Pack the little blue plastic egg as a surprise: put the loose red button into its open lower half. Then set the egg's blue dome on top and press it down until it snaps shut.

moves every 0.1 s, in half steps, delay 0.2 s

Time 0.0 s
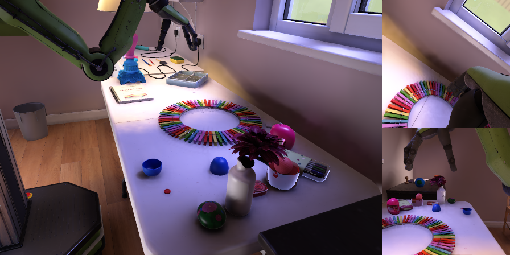C526 R488542484500600500593500537096t515488623i521606624m504606625r487607622e428553456

hold
Rm500498500
Ri498500500m500481499r500489501
Ri496500500m500456485r500458494
Ri495500500m502446462r502437467
Rm502460457r503451448
Ri498500500m502484470r502480458
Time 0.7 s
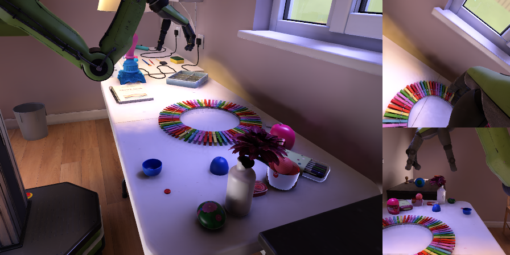C526 R488542484500600500593500537080t515488623i517606624m504560608r488561612e428553456

Rr501497480
Rm500499494r500499493
Rt500501500i500499500m500500496r500500495
R502504490502506498500t500509501i500491501m500500497
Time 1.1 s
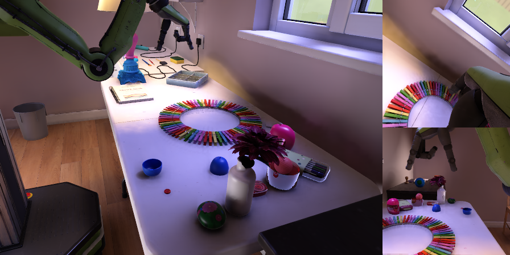C526 R488542484500600500593500537072t515488623i515605624m506544577r490540569e428553456

R504510474505514495500t500514501i500488501
R505514458506522491500t500514499i500485495
R505518446508528489500t500512493i500486489
R506518438510530488500t500513485i500487483
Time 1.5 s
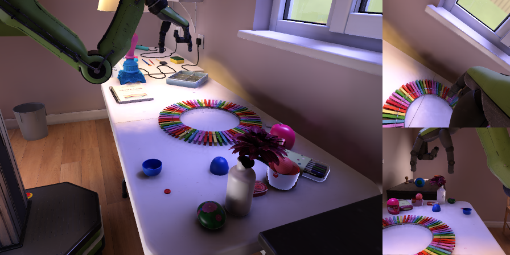C526 R489544479504600503596495528051t515501624i515591624m506544575r490540566e427556451

R505518436511532486500t501510485i501489488
R503518432511532486500t501511489i501490494
R502520429511532486500t500507497i500500501
R502520425509532485500t500506498i501497499m500500498r500500499
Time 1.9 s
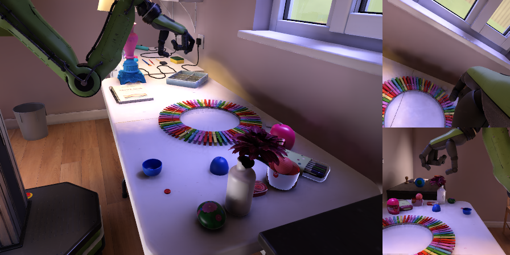C526 R490548465516598509599484504027t516516608i516574608m506544575r490540566e421563436

R501522421508532487500i500495499m500500499r501500500
R501524419510534489500i501494499m500500501r500500501
R502526415510534491500t500501500m500500501r500500501
R501528411507534493500t501502500
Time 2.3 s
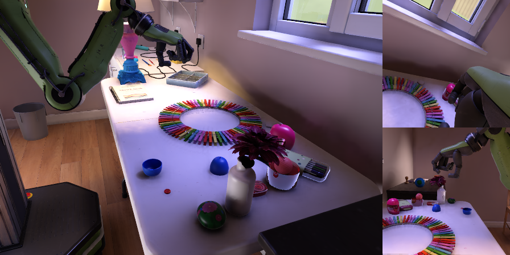C526 R491553449527596511594476478019t516522606i517569607m506544574r490540566e414566416

R499530409507536495500t501503499i501495498m500500499r500500499
R497532406507536497500t501509497i502490496m500500497r500500497
R495532406505536497500t500501500i500499500m500499500r500500499
R495534408504536499500i499505502m500500501r500500501
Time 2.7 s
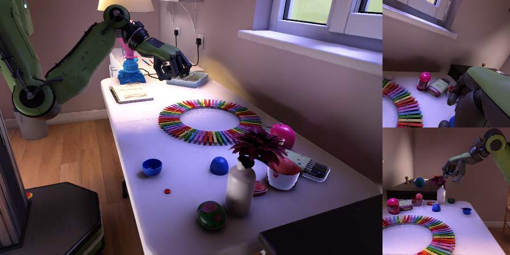C526 R491560429534594508584474453012t517527605i518564606m506544573r490540565e407561395

R495536408502536500500m500500502
R493540410502536502500t500498501i499503501
R490542411502538502500
R488546413502538502500
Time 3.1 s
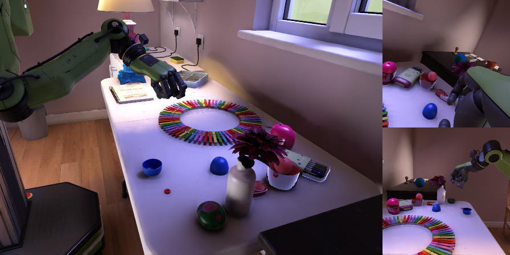C526 R490569407535594500566476429015t517526606i517568608m506543574r490540566e402553380

R486550415502536502500
R483554418502536502500
R483554420502534502500
R482550428502530500500
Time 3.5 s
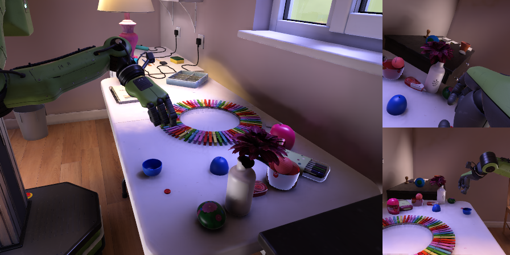C526 R487579391533594494548478415016t517525606i517568608m506543574r490540566e398548373

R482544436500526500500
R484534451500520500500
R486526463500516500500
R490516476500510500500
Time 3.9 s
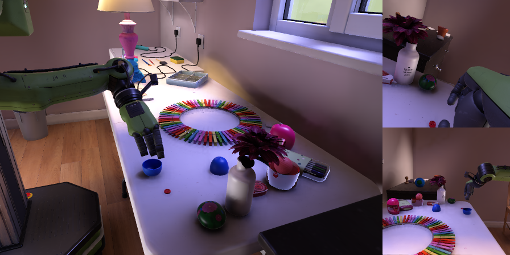C526 R484589377531594488530479407016t517525606i517568608m506543574r490540566e395547371

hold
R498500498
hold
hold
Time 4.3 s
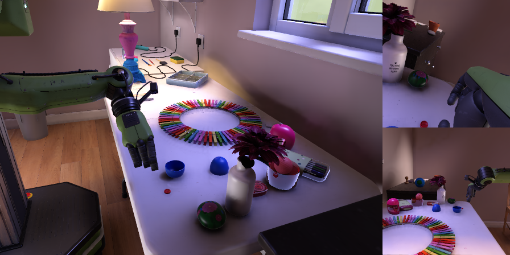C526 R482591373531594487526478406016t517525606i517568608m506543574r490540566e394546370

R504506499501506504500
R513516496504512511500
R519528493505516517500
R524536490509520522500
R524538490510520526500
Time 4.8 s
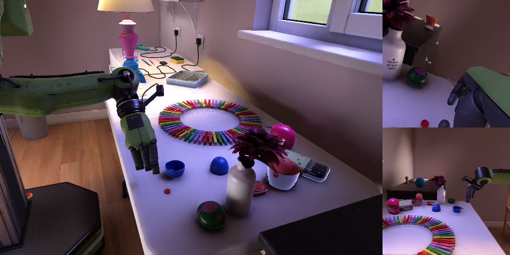C526 R484595372522597487520483404016t517525606i517568608m506543574r490540566e399551376

R522538491511518528500
R517534493512514526500
R511530494511510522500
R507524495509506518500
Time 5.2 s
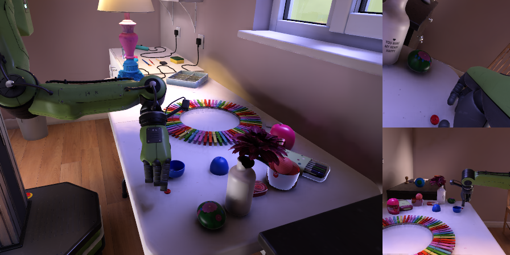C526 R488603371501600494509494401016t517525606i517568608m506543574r490540566e412554389

R502520498508504513500
R500512500505502509500
hold
hold
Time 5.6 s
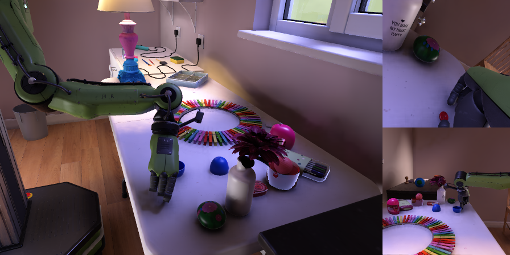C526 R489608370489599500506500400016t517525606i517568608m506543574r490540566e418553394

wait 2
R500500500
R500502500
R498506502
R497506504
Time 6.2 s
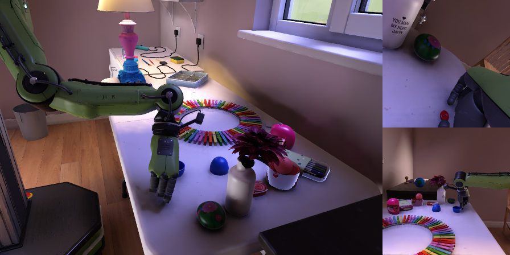C526 R489608370490599500506500400016t517525606i517568608m506543574r490540566e418553394

R499506504
R500510502500498500500
R500500500500500500500
R502500502500500500500
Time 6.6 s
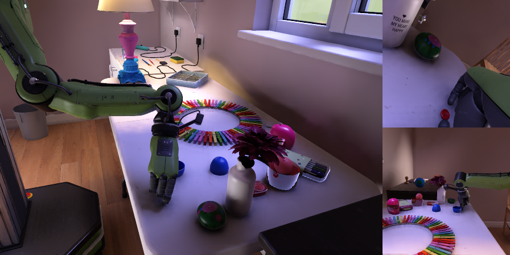C526 R489609371490600500506500400015t517525606i517568607m506543574r490540566e417554394

Ri500501501
hold
hold
hold
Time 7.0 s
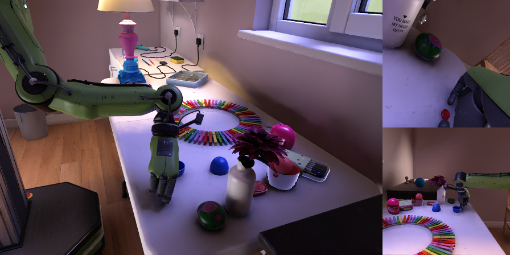C526 R489608371490600500506500400016t517525606i517569607m506543574r490540566e417554394

Rt500503500i500497501
Rt500505500i500496501
R502502502i500495500
Ri500495500
Rt500502500i500495500
Ri500496501
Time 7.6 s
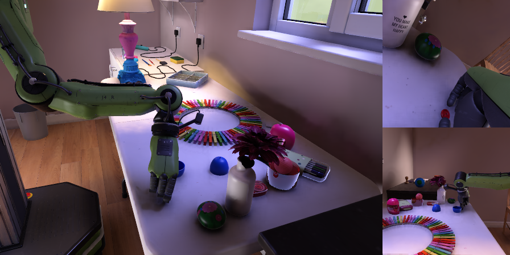C526 R489608371490600500506500400009t517529606i518564607m506543574r490540566e418554394

Rt500502500i500496501
Rt500503500i500496501
R500502500t500504500i500495500
Rt500500499i500499499
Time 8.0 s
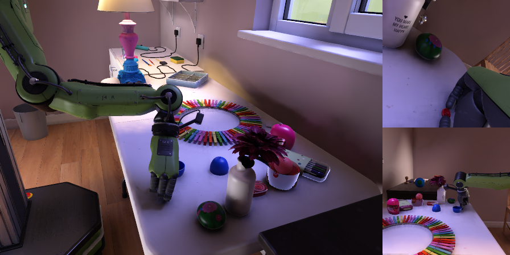C526 R489608371490600500506500400004t517532607i518559608m506543574r490540566e418554394

Rt501502498i501497498m500500498r500500498
Rt501503498m500500497r500500497
Ri501496499m500500497r500500497
Rm500500497r500500497
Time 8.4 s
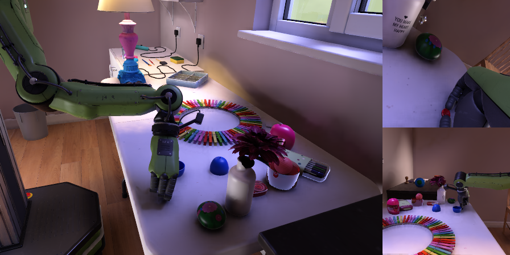C526 R489608371490600500506500400003t518533606i519559608m506543572r490540564e418554394

Rm500500497r500500497
R500502500i500496498m500500497r500500497
hold
Rm500500497r500501498
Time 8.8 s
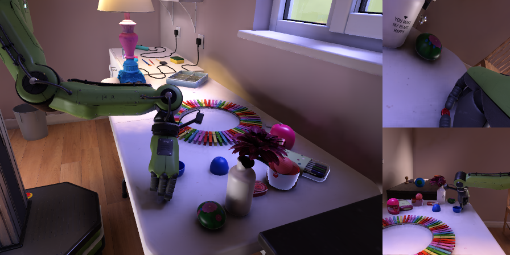C526 R489608371490600500506500400003t518533606i518559608m506543568r490540560e418554394

R500494500
R500484500498500502500
R500470500m500501498r500501498
R500460500498500502500
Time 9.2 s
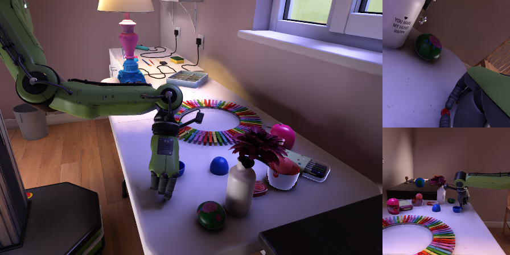C526 R489607371490599499506500400003t518533606i518559608m506543566r490541559e418553393

R502454502497494504500
R503454505497486506500
R503466507497478506500
R503480509497474506500
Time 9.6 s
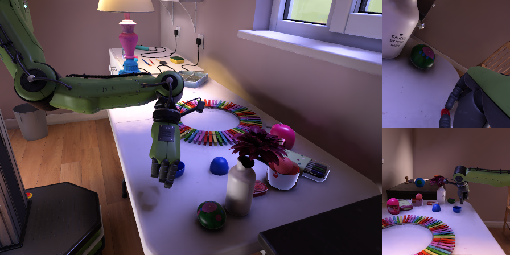C526 R489598372488599496511498401003t518533606i518559608m506544564r490542557e418552391

R502490511497470508500
R504496513497468508500
R506498515497466508500
R506500515497466508500
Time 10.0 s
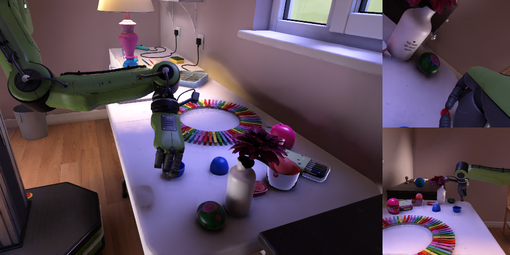C526 R490595373484598491533497406003t518533606i518559608m506544564r490542557e416552389

R506502515497466508500
R505502517497466506500
R505500519495466505500
R503500517495466507500
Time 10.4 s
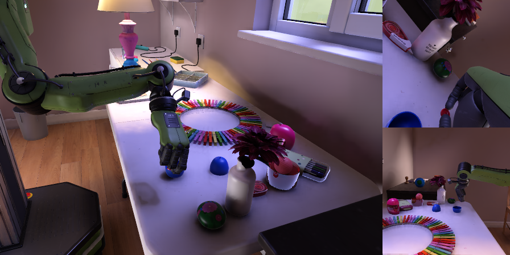C526 R491595376482597484556497417003t518533606i518559608m506544564r490542557e413553388

R505498517495466507500
R505500519493466507500
R505500519493466507500
R503500519493466507500
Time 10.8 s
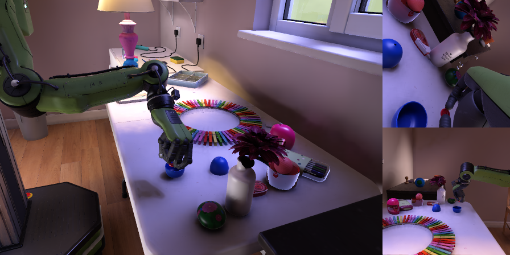C526 R492594380482595474576497435003t518533606i518559608m506544564r490542557e410554387

R503502521493466505500
R503504521493466505500
R501504518491468507500
R501506518493470507500
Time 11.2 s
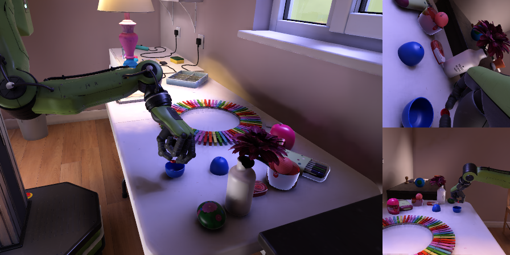C526 R492595383486592464590497457003t518533606i518559608m506544564r490542557e407556386

R501510516493474505500
R502514514495478503500
R500522510498484502500
R499526506500490502500
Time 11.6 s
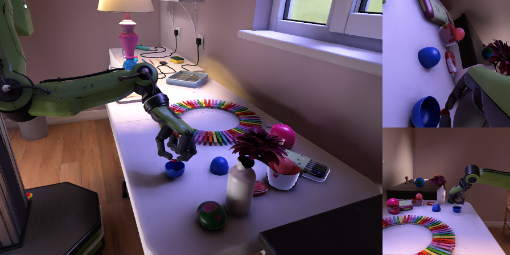C526 R493596386490590457597499476003t518533606i518559608m506544564r490542557e405557387

R500520502502496502500
hold
hold
hold
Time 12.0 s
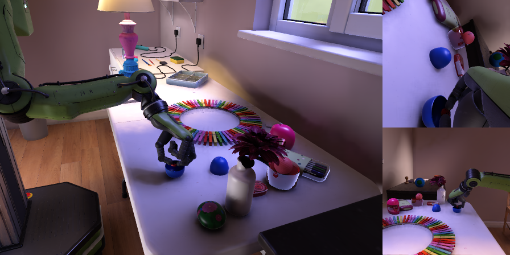C526 R493600387491590456598500480003t518533606i518559608m506544564r490542557e404558387

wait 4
Rt499501499i500497499
Rt500501500i500499500
Rt500498500i500501500
Rt501497500i500503500
Rt500495500i499506500m500500501
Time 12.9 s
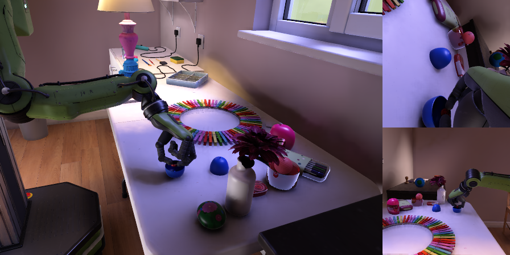C526 R493600387491590457598500480004t518533607i518559608m506544564r490542557e404558387

Ri499506500m500499505r500499504
Rm500500506r500498506
R500498500m500500506r500498506
R500490500498500500500m500500505r500499505
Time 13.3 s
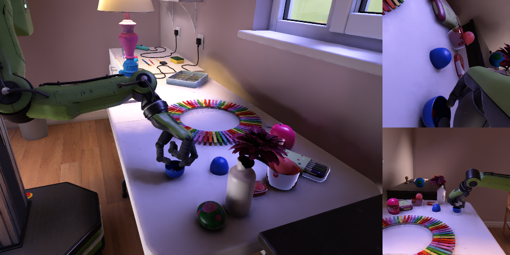C526 R493600387491590457598500480012t518528607i517565608m506544569r490541560e404558387

R500474500
R500460502496500497500
R500450502494502497500m500500501r500500501
R498458500
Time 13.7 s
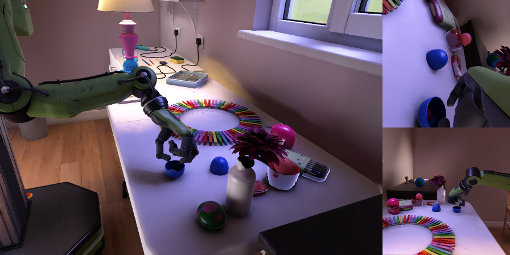C526 R493595387492589455598499480012t518528607i517566608m506544573r490540565e404557386

R500478500
hold
R500498500500500500500
hold
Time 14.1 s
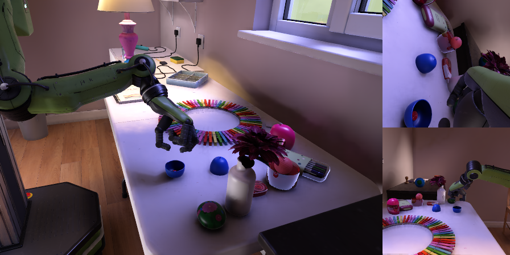C526 R493590387492588453598498479012t518528607i517566608m506544574r490540566e405556385

Rt500500501i500501502m500500501
Rt500495508i499508510m499500509
Rt501481516i501521516m498511531
Rt500472516i504532513m499538546
Rt498468508i504527506m500553539
Rt498479501i505513501m502549518
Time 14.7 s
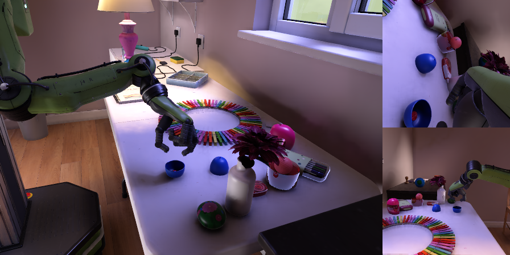C526 R493590387492588453598498479035t518515620i517583623m505548597r490540566e405555385

Rt498490498i504506499m502525502
Rt499496499m501512499
Rt499498499
hold
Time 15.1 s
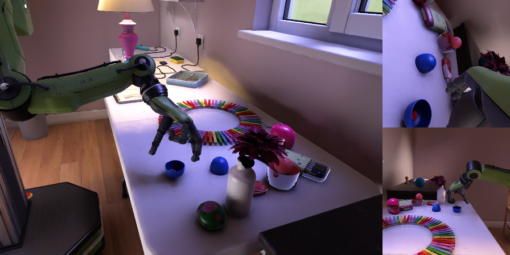C526 R493590387492588453598498479096t516489623i523604625m506602625r490540566e405555385

hold
R519486509498492498500t500510502i500492501m500492500
R537476518499484496500t500514502i500488501m500488500
R554478527499476494500m500488500
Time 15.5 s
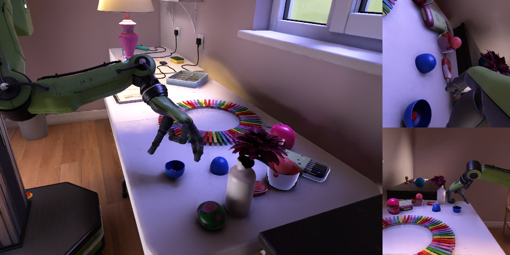C526 R493589387492588453598498480096t515488623i524604625m506606625r490540566e406555386

R563488535499472492500i500496498m500495500
R565494537499470492500i500501499m500497500
R563496537497472491500t500494499i500502500
R555500536497474491500t500501500i500497501m500494500r500501498
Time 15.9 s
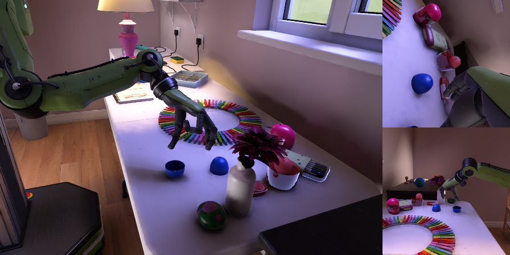C526 R506585394505587452600492498075t516503627i524592626m506593625r490540566e412557392

R546504530497478491500t500500499i500499500m500499500r500501500
R535506522497484493500t500500499m500501500r500500501
R525508518499488496500t499498499i500501499
R512506510499492496500t499500500m500499500
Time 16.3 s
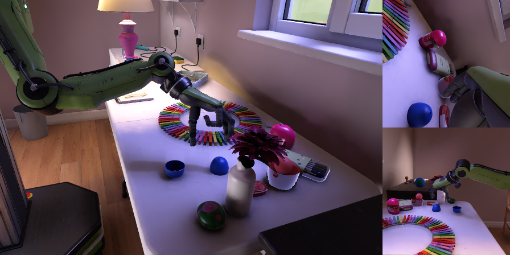C526 R518586400519586452598487516074t516502625i524591626m506590625r490541565e416558399

Rt500508501i500496501m500496500r500500498
Rt500501500i500499500m500499500r500500499
Rt500504500i500497500m500499500r500500499
R500502500t500499499m500496500r500500501
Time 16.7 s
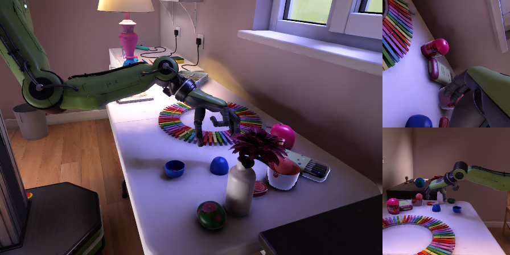C526 R521586402523585452597485520070t515504625i524590626m506589625r490540565e416558399

R503514494t500501499i500496500m500495500
R506530487502502502500t500502500i500496500m500495500
R509540483t500504500i500496500m500495500
R509544483t500505500i500496500m500495500
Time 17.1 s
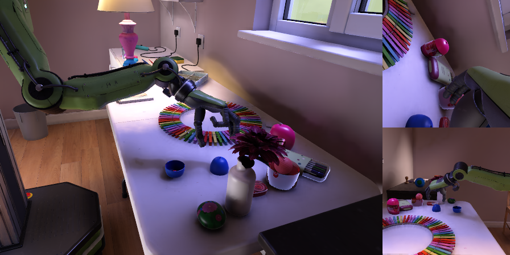C526 R521589401523585452597485520066t515504624i524587626m506585625r490540566e416558400

R507544485502500500500i500495500m500495500
R504540488502500502500t500504500i500495500m500495500
R503532492t500504500i500495500m500495500
R503524494t500504500i500495500m500495500
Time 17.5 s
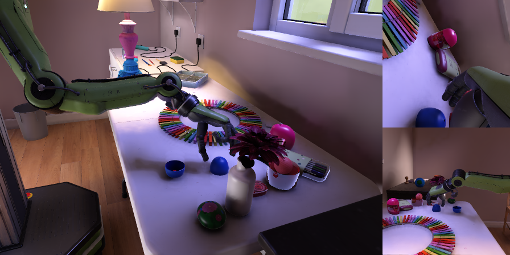C526 R523598398521586454597486519055t515509624i524581626m506579625r490540566e417558401

R501514496t500504500i500495500m500495500
Rt500505500i500495500m500495500
Ri500494500m500498500
R500500500500500500500t500499500i500494500m500500499
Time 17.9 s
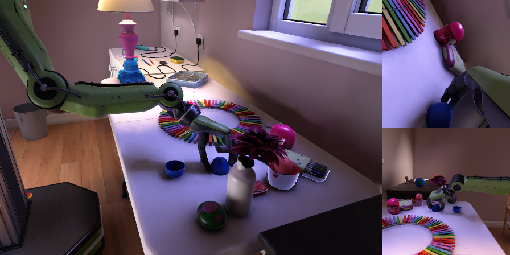C526 R523603397521586454597487520045t515514625i523575626m506573626r490540566e417558402

R500500500t500504499i500498499m500497499
Rt501512499i500496499m500494499r500500498
Rt502520497i499494498m500491498r500500497
Rt502521496i499492498m500491497r500500497
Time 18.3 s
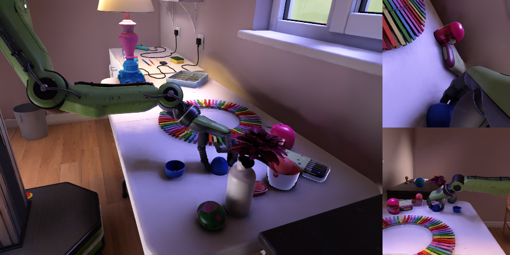C526 R523603397521586454597487520043t515514624i524572625m506571625r490540566e417558402

Rt501520496i499490498m500489497r500500497
Rr500500497
Ri499490498r500500497
Rr500500497
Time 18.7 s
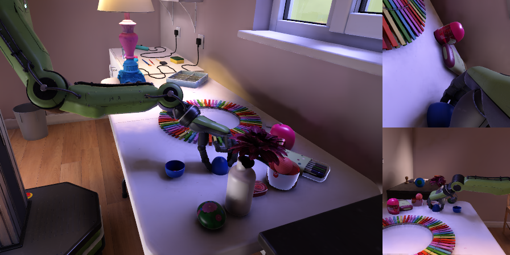C526 R523603397521586454597487520038t516518624i524571625m506570625r490540562e417558402

hold
Rr500501498
R500496500
R500480500498500498500
R498458500498502498500r500501499
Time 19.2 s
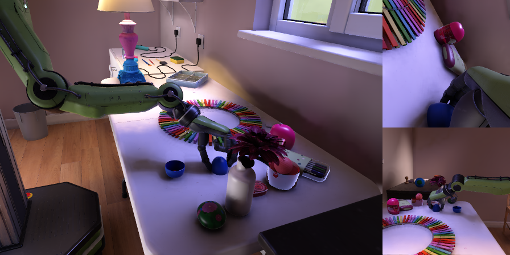C526 R523602397521586454597487520037t515518624i524570625m507569625r490541558e417558402

R483440495498506498500
R465432492498512500500
R437448487500516500500r500501499
R417468486502518500500
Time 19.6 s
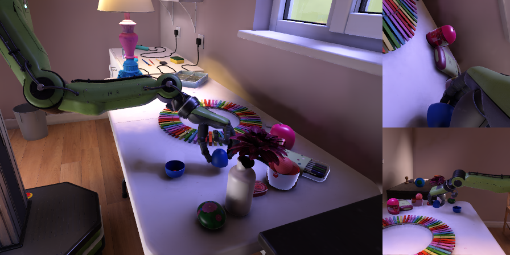C526 R521593396521585452598486517037t515518624i524570625m507569625r490542557e415557397

R412486483502516500500
R418496482500512500500
R432510483
R449520487500502502500
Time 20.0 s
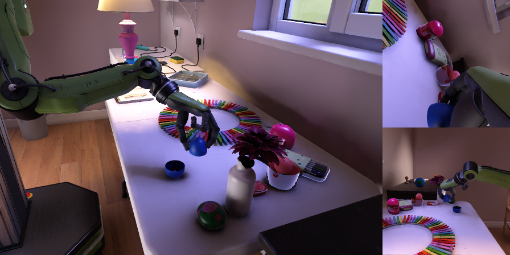C526 R503586393516586451599485505037t515518624i524570625m507569625r490543556e403555383

R471526493
R488526498501500504500
R496520499
hold
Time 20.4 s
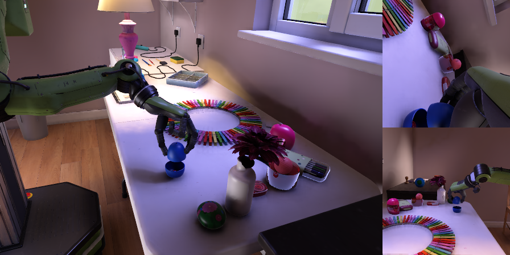C526 R494590390514586451599486504038t515517624i524570625m507570625r490543556e398553378

hold
hold
R500502502
R500506502
R500510500502498500500
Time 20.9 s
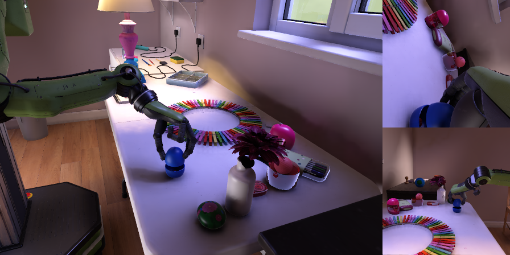C526 R494592390513586451599487504040t515515624i524571625m506570626r490543556e397554378

R500510500
R498510500500498500500
R498510500500496500500
R498512502
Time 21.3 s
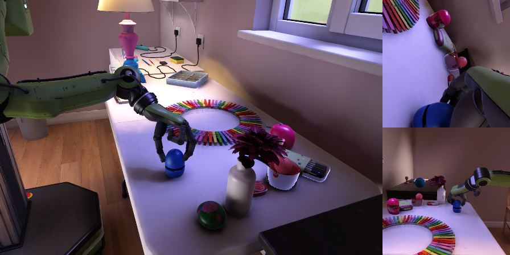C526 R494594390513587452599487505040t515515624i524571625m506570626r490543556e397554379

R498510502500498500500
R498512500500498500500
R498516498500496500500
R496520497t503521497i499491498m500489496
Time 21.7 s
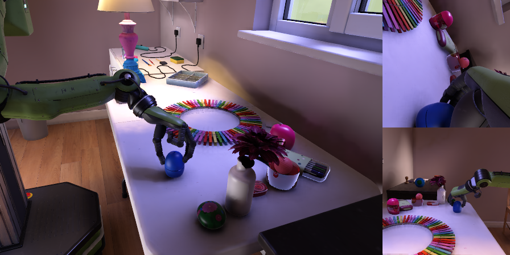C526 R493595390515587452599487507040t514515624i524571625m506570625r490543556e396554378

R496524497502498502500
R502502498500500500500
R502500498i499490498m500490497
hold
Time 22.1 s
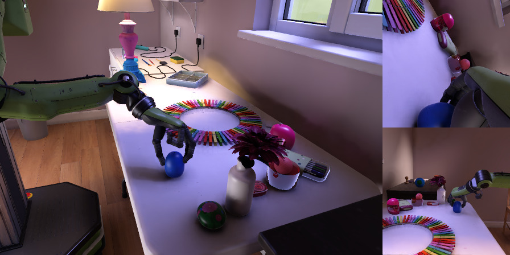C526 R493596391517587453599486509040t512516624i524571625m506571625r490543556e395554378

Rt502521496
hold
hold
R500502498t501514498i499494499m500493498
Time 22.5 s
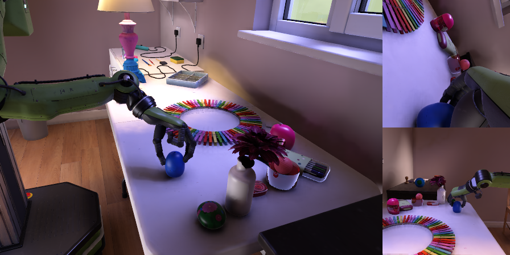C526 R494596391516586452599486509040t513515624i524571625m506571625r490543556e395554378

R500500498t501503500i500499500m500498500
Rt500499500i500501500m500501500
R500498500t500498500i500502500m500502500
Rt500497500i500503500m500503500
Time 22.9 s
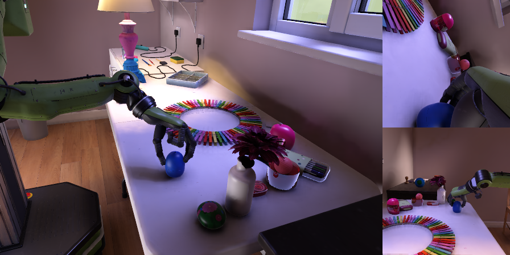C526 R494596391516586452599486509042t513514624i524572625m506571625r490543556e395554378

R500494500t501495500i500507500m500507500r500500501
R500482502498500500500t501489500i500515500m500516500r500498505
R497466506496500497500t501485500i500519500m500520500r500497506
R496448510497502495500t501491500r500498507
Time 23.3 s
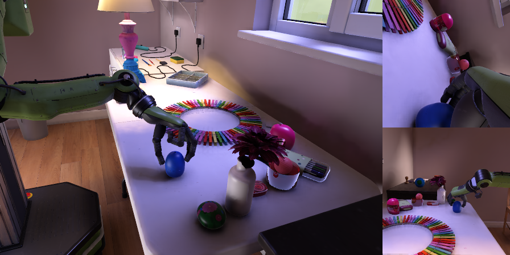C526 R493594391516586452599486509058t514508624i524581626m506580625r490542558e396554378

R495436515497502495500r500499505
R495436517495500495500
R495440517495500495500r500500502
R496450513497502495500
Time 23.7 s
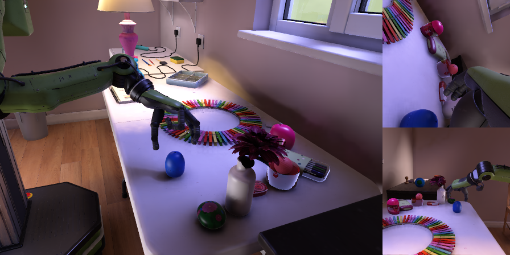C526 R493581393519584449598483509081t515499624i524594625m506595625r490540565e398550375

R496462512
R497480508498500498500
R498492502
hold
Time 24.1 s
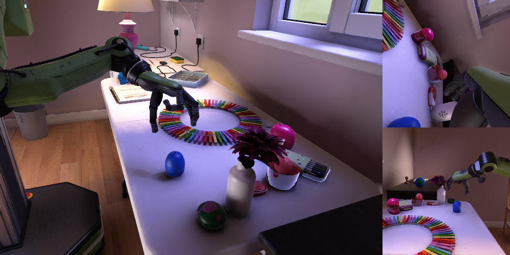C526 R492573396521582447598480508081t515499624i524594625m506595625r490540566e400549374

R500500500
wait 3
R502502502
hold
hold
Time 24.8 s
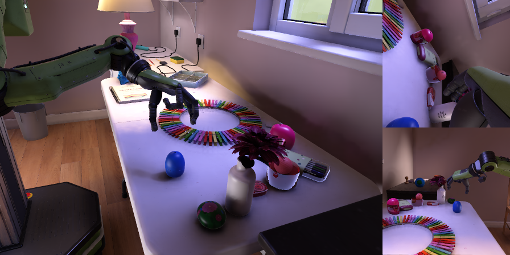C526 R492573396521582447598480509081t515499624i524594625m506595625r490540566e400549374

hold
hold
hold
hold
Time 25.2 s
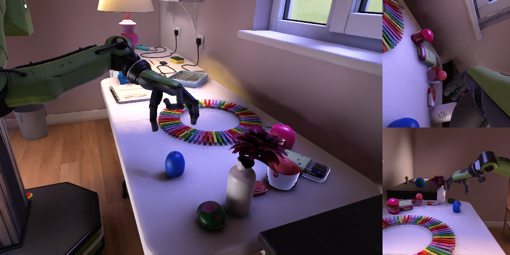C526 R492573396521582448598480509081t515499624i524594625m506595625r490540566e400549374

hold
hold
hold
hold
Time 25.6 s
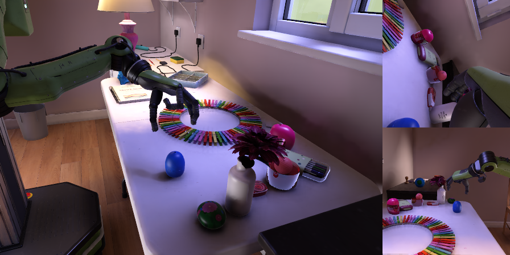C526 R492573396521582448598480509081t515499624i524594625m506595625r490540566e400549374

done
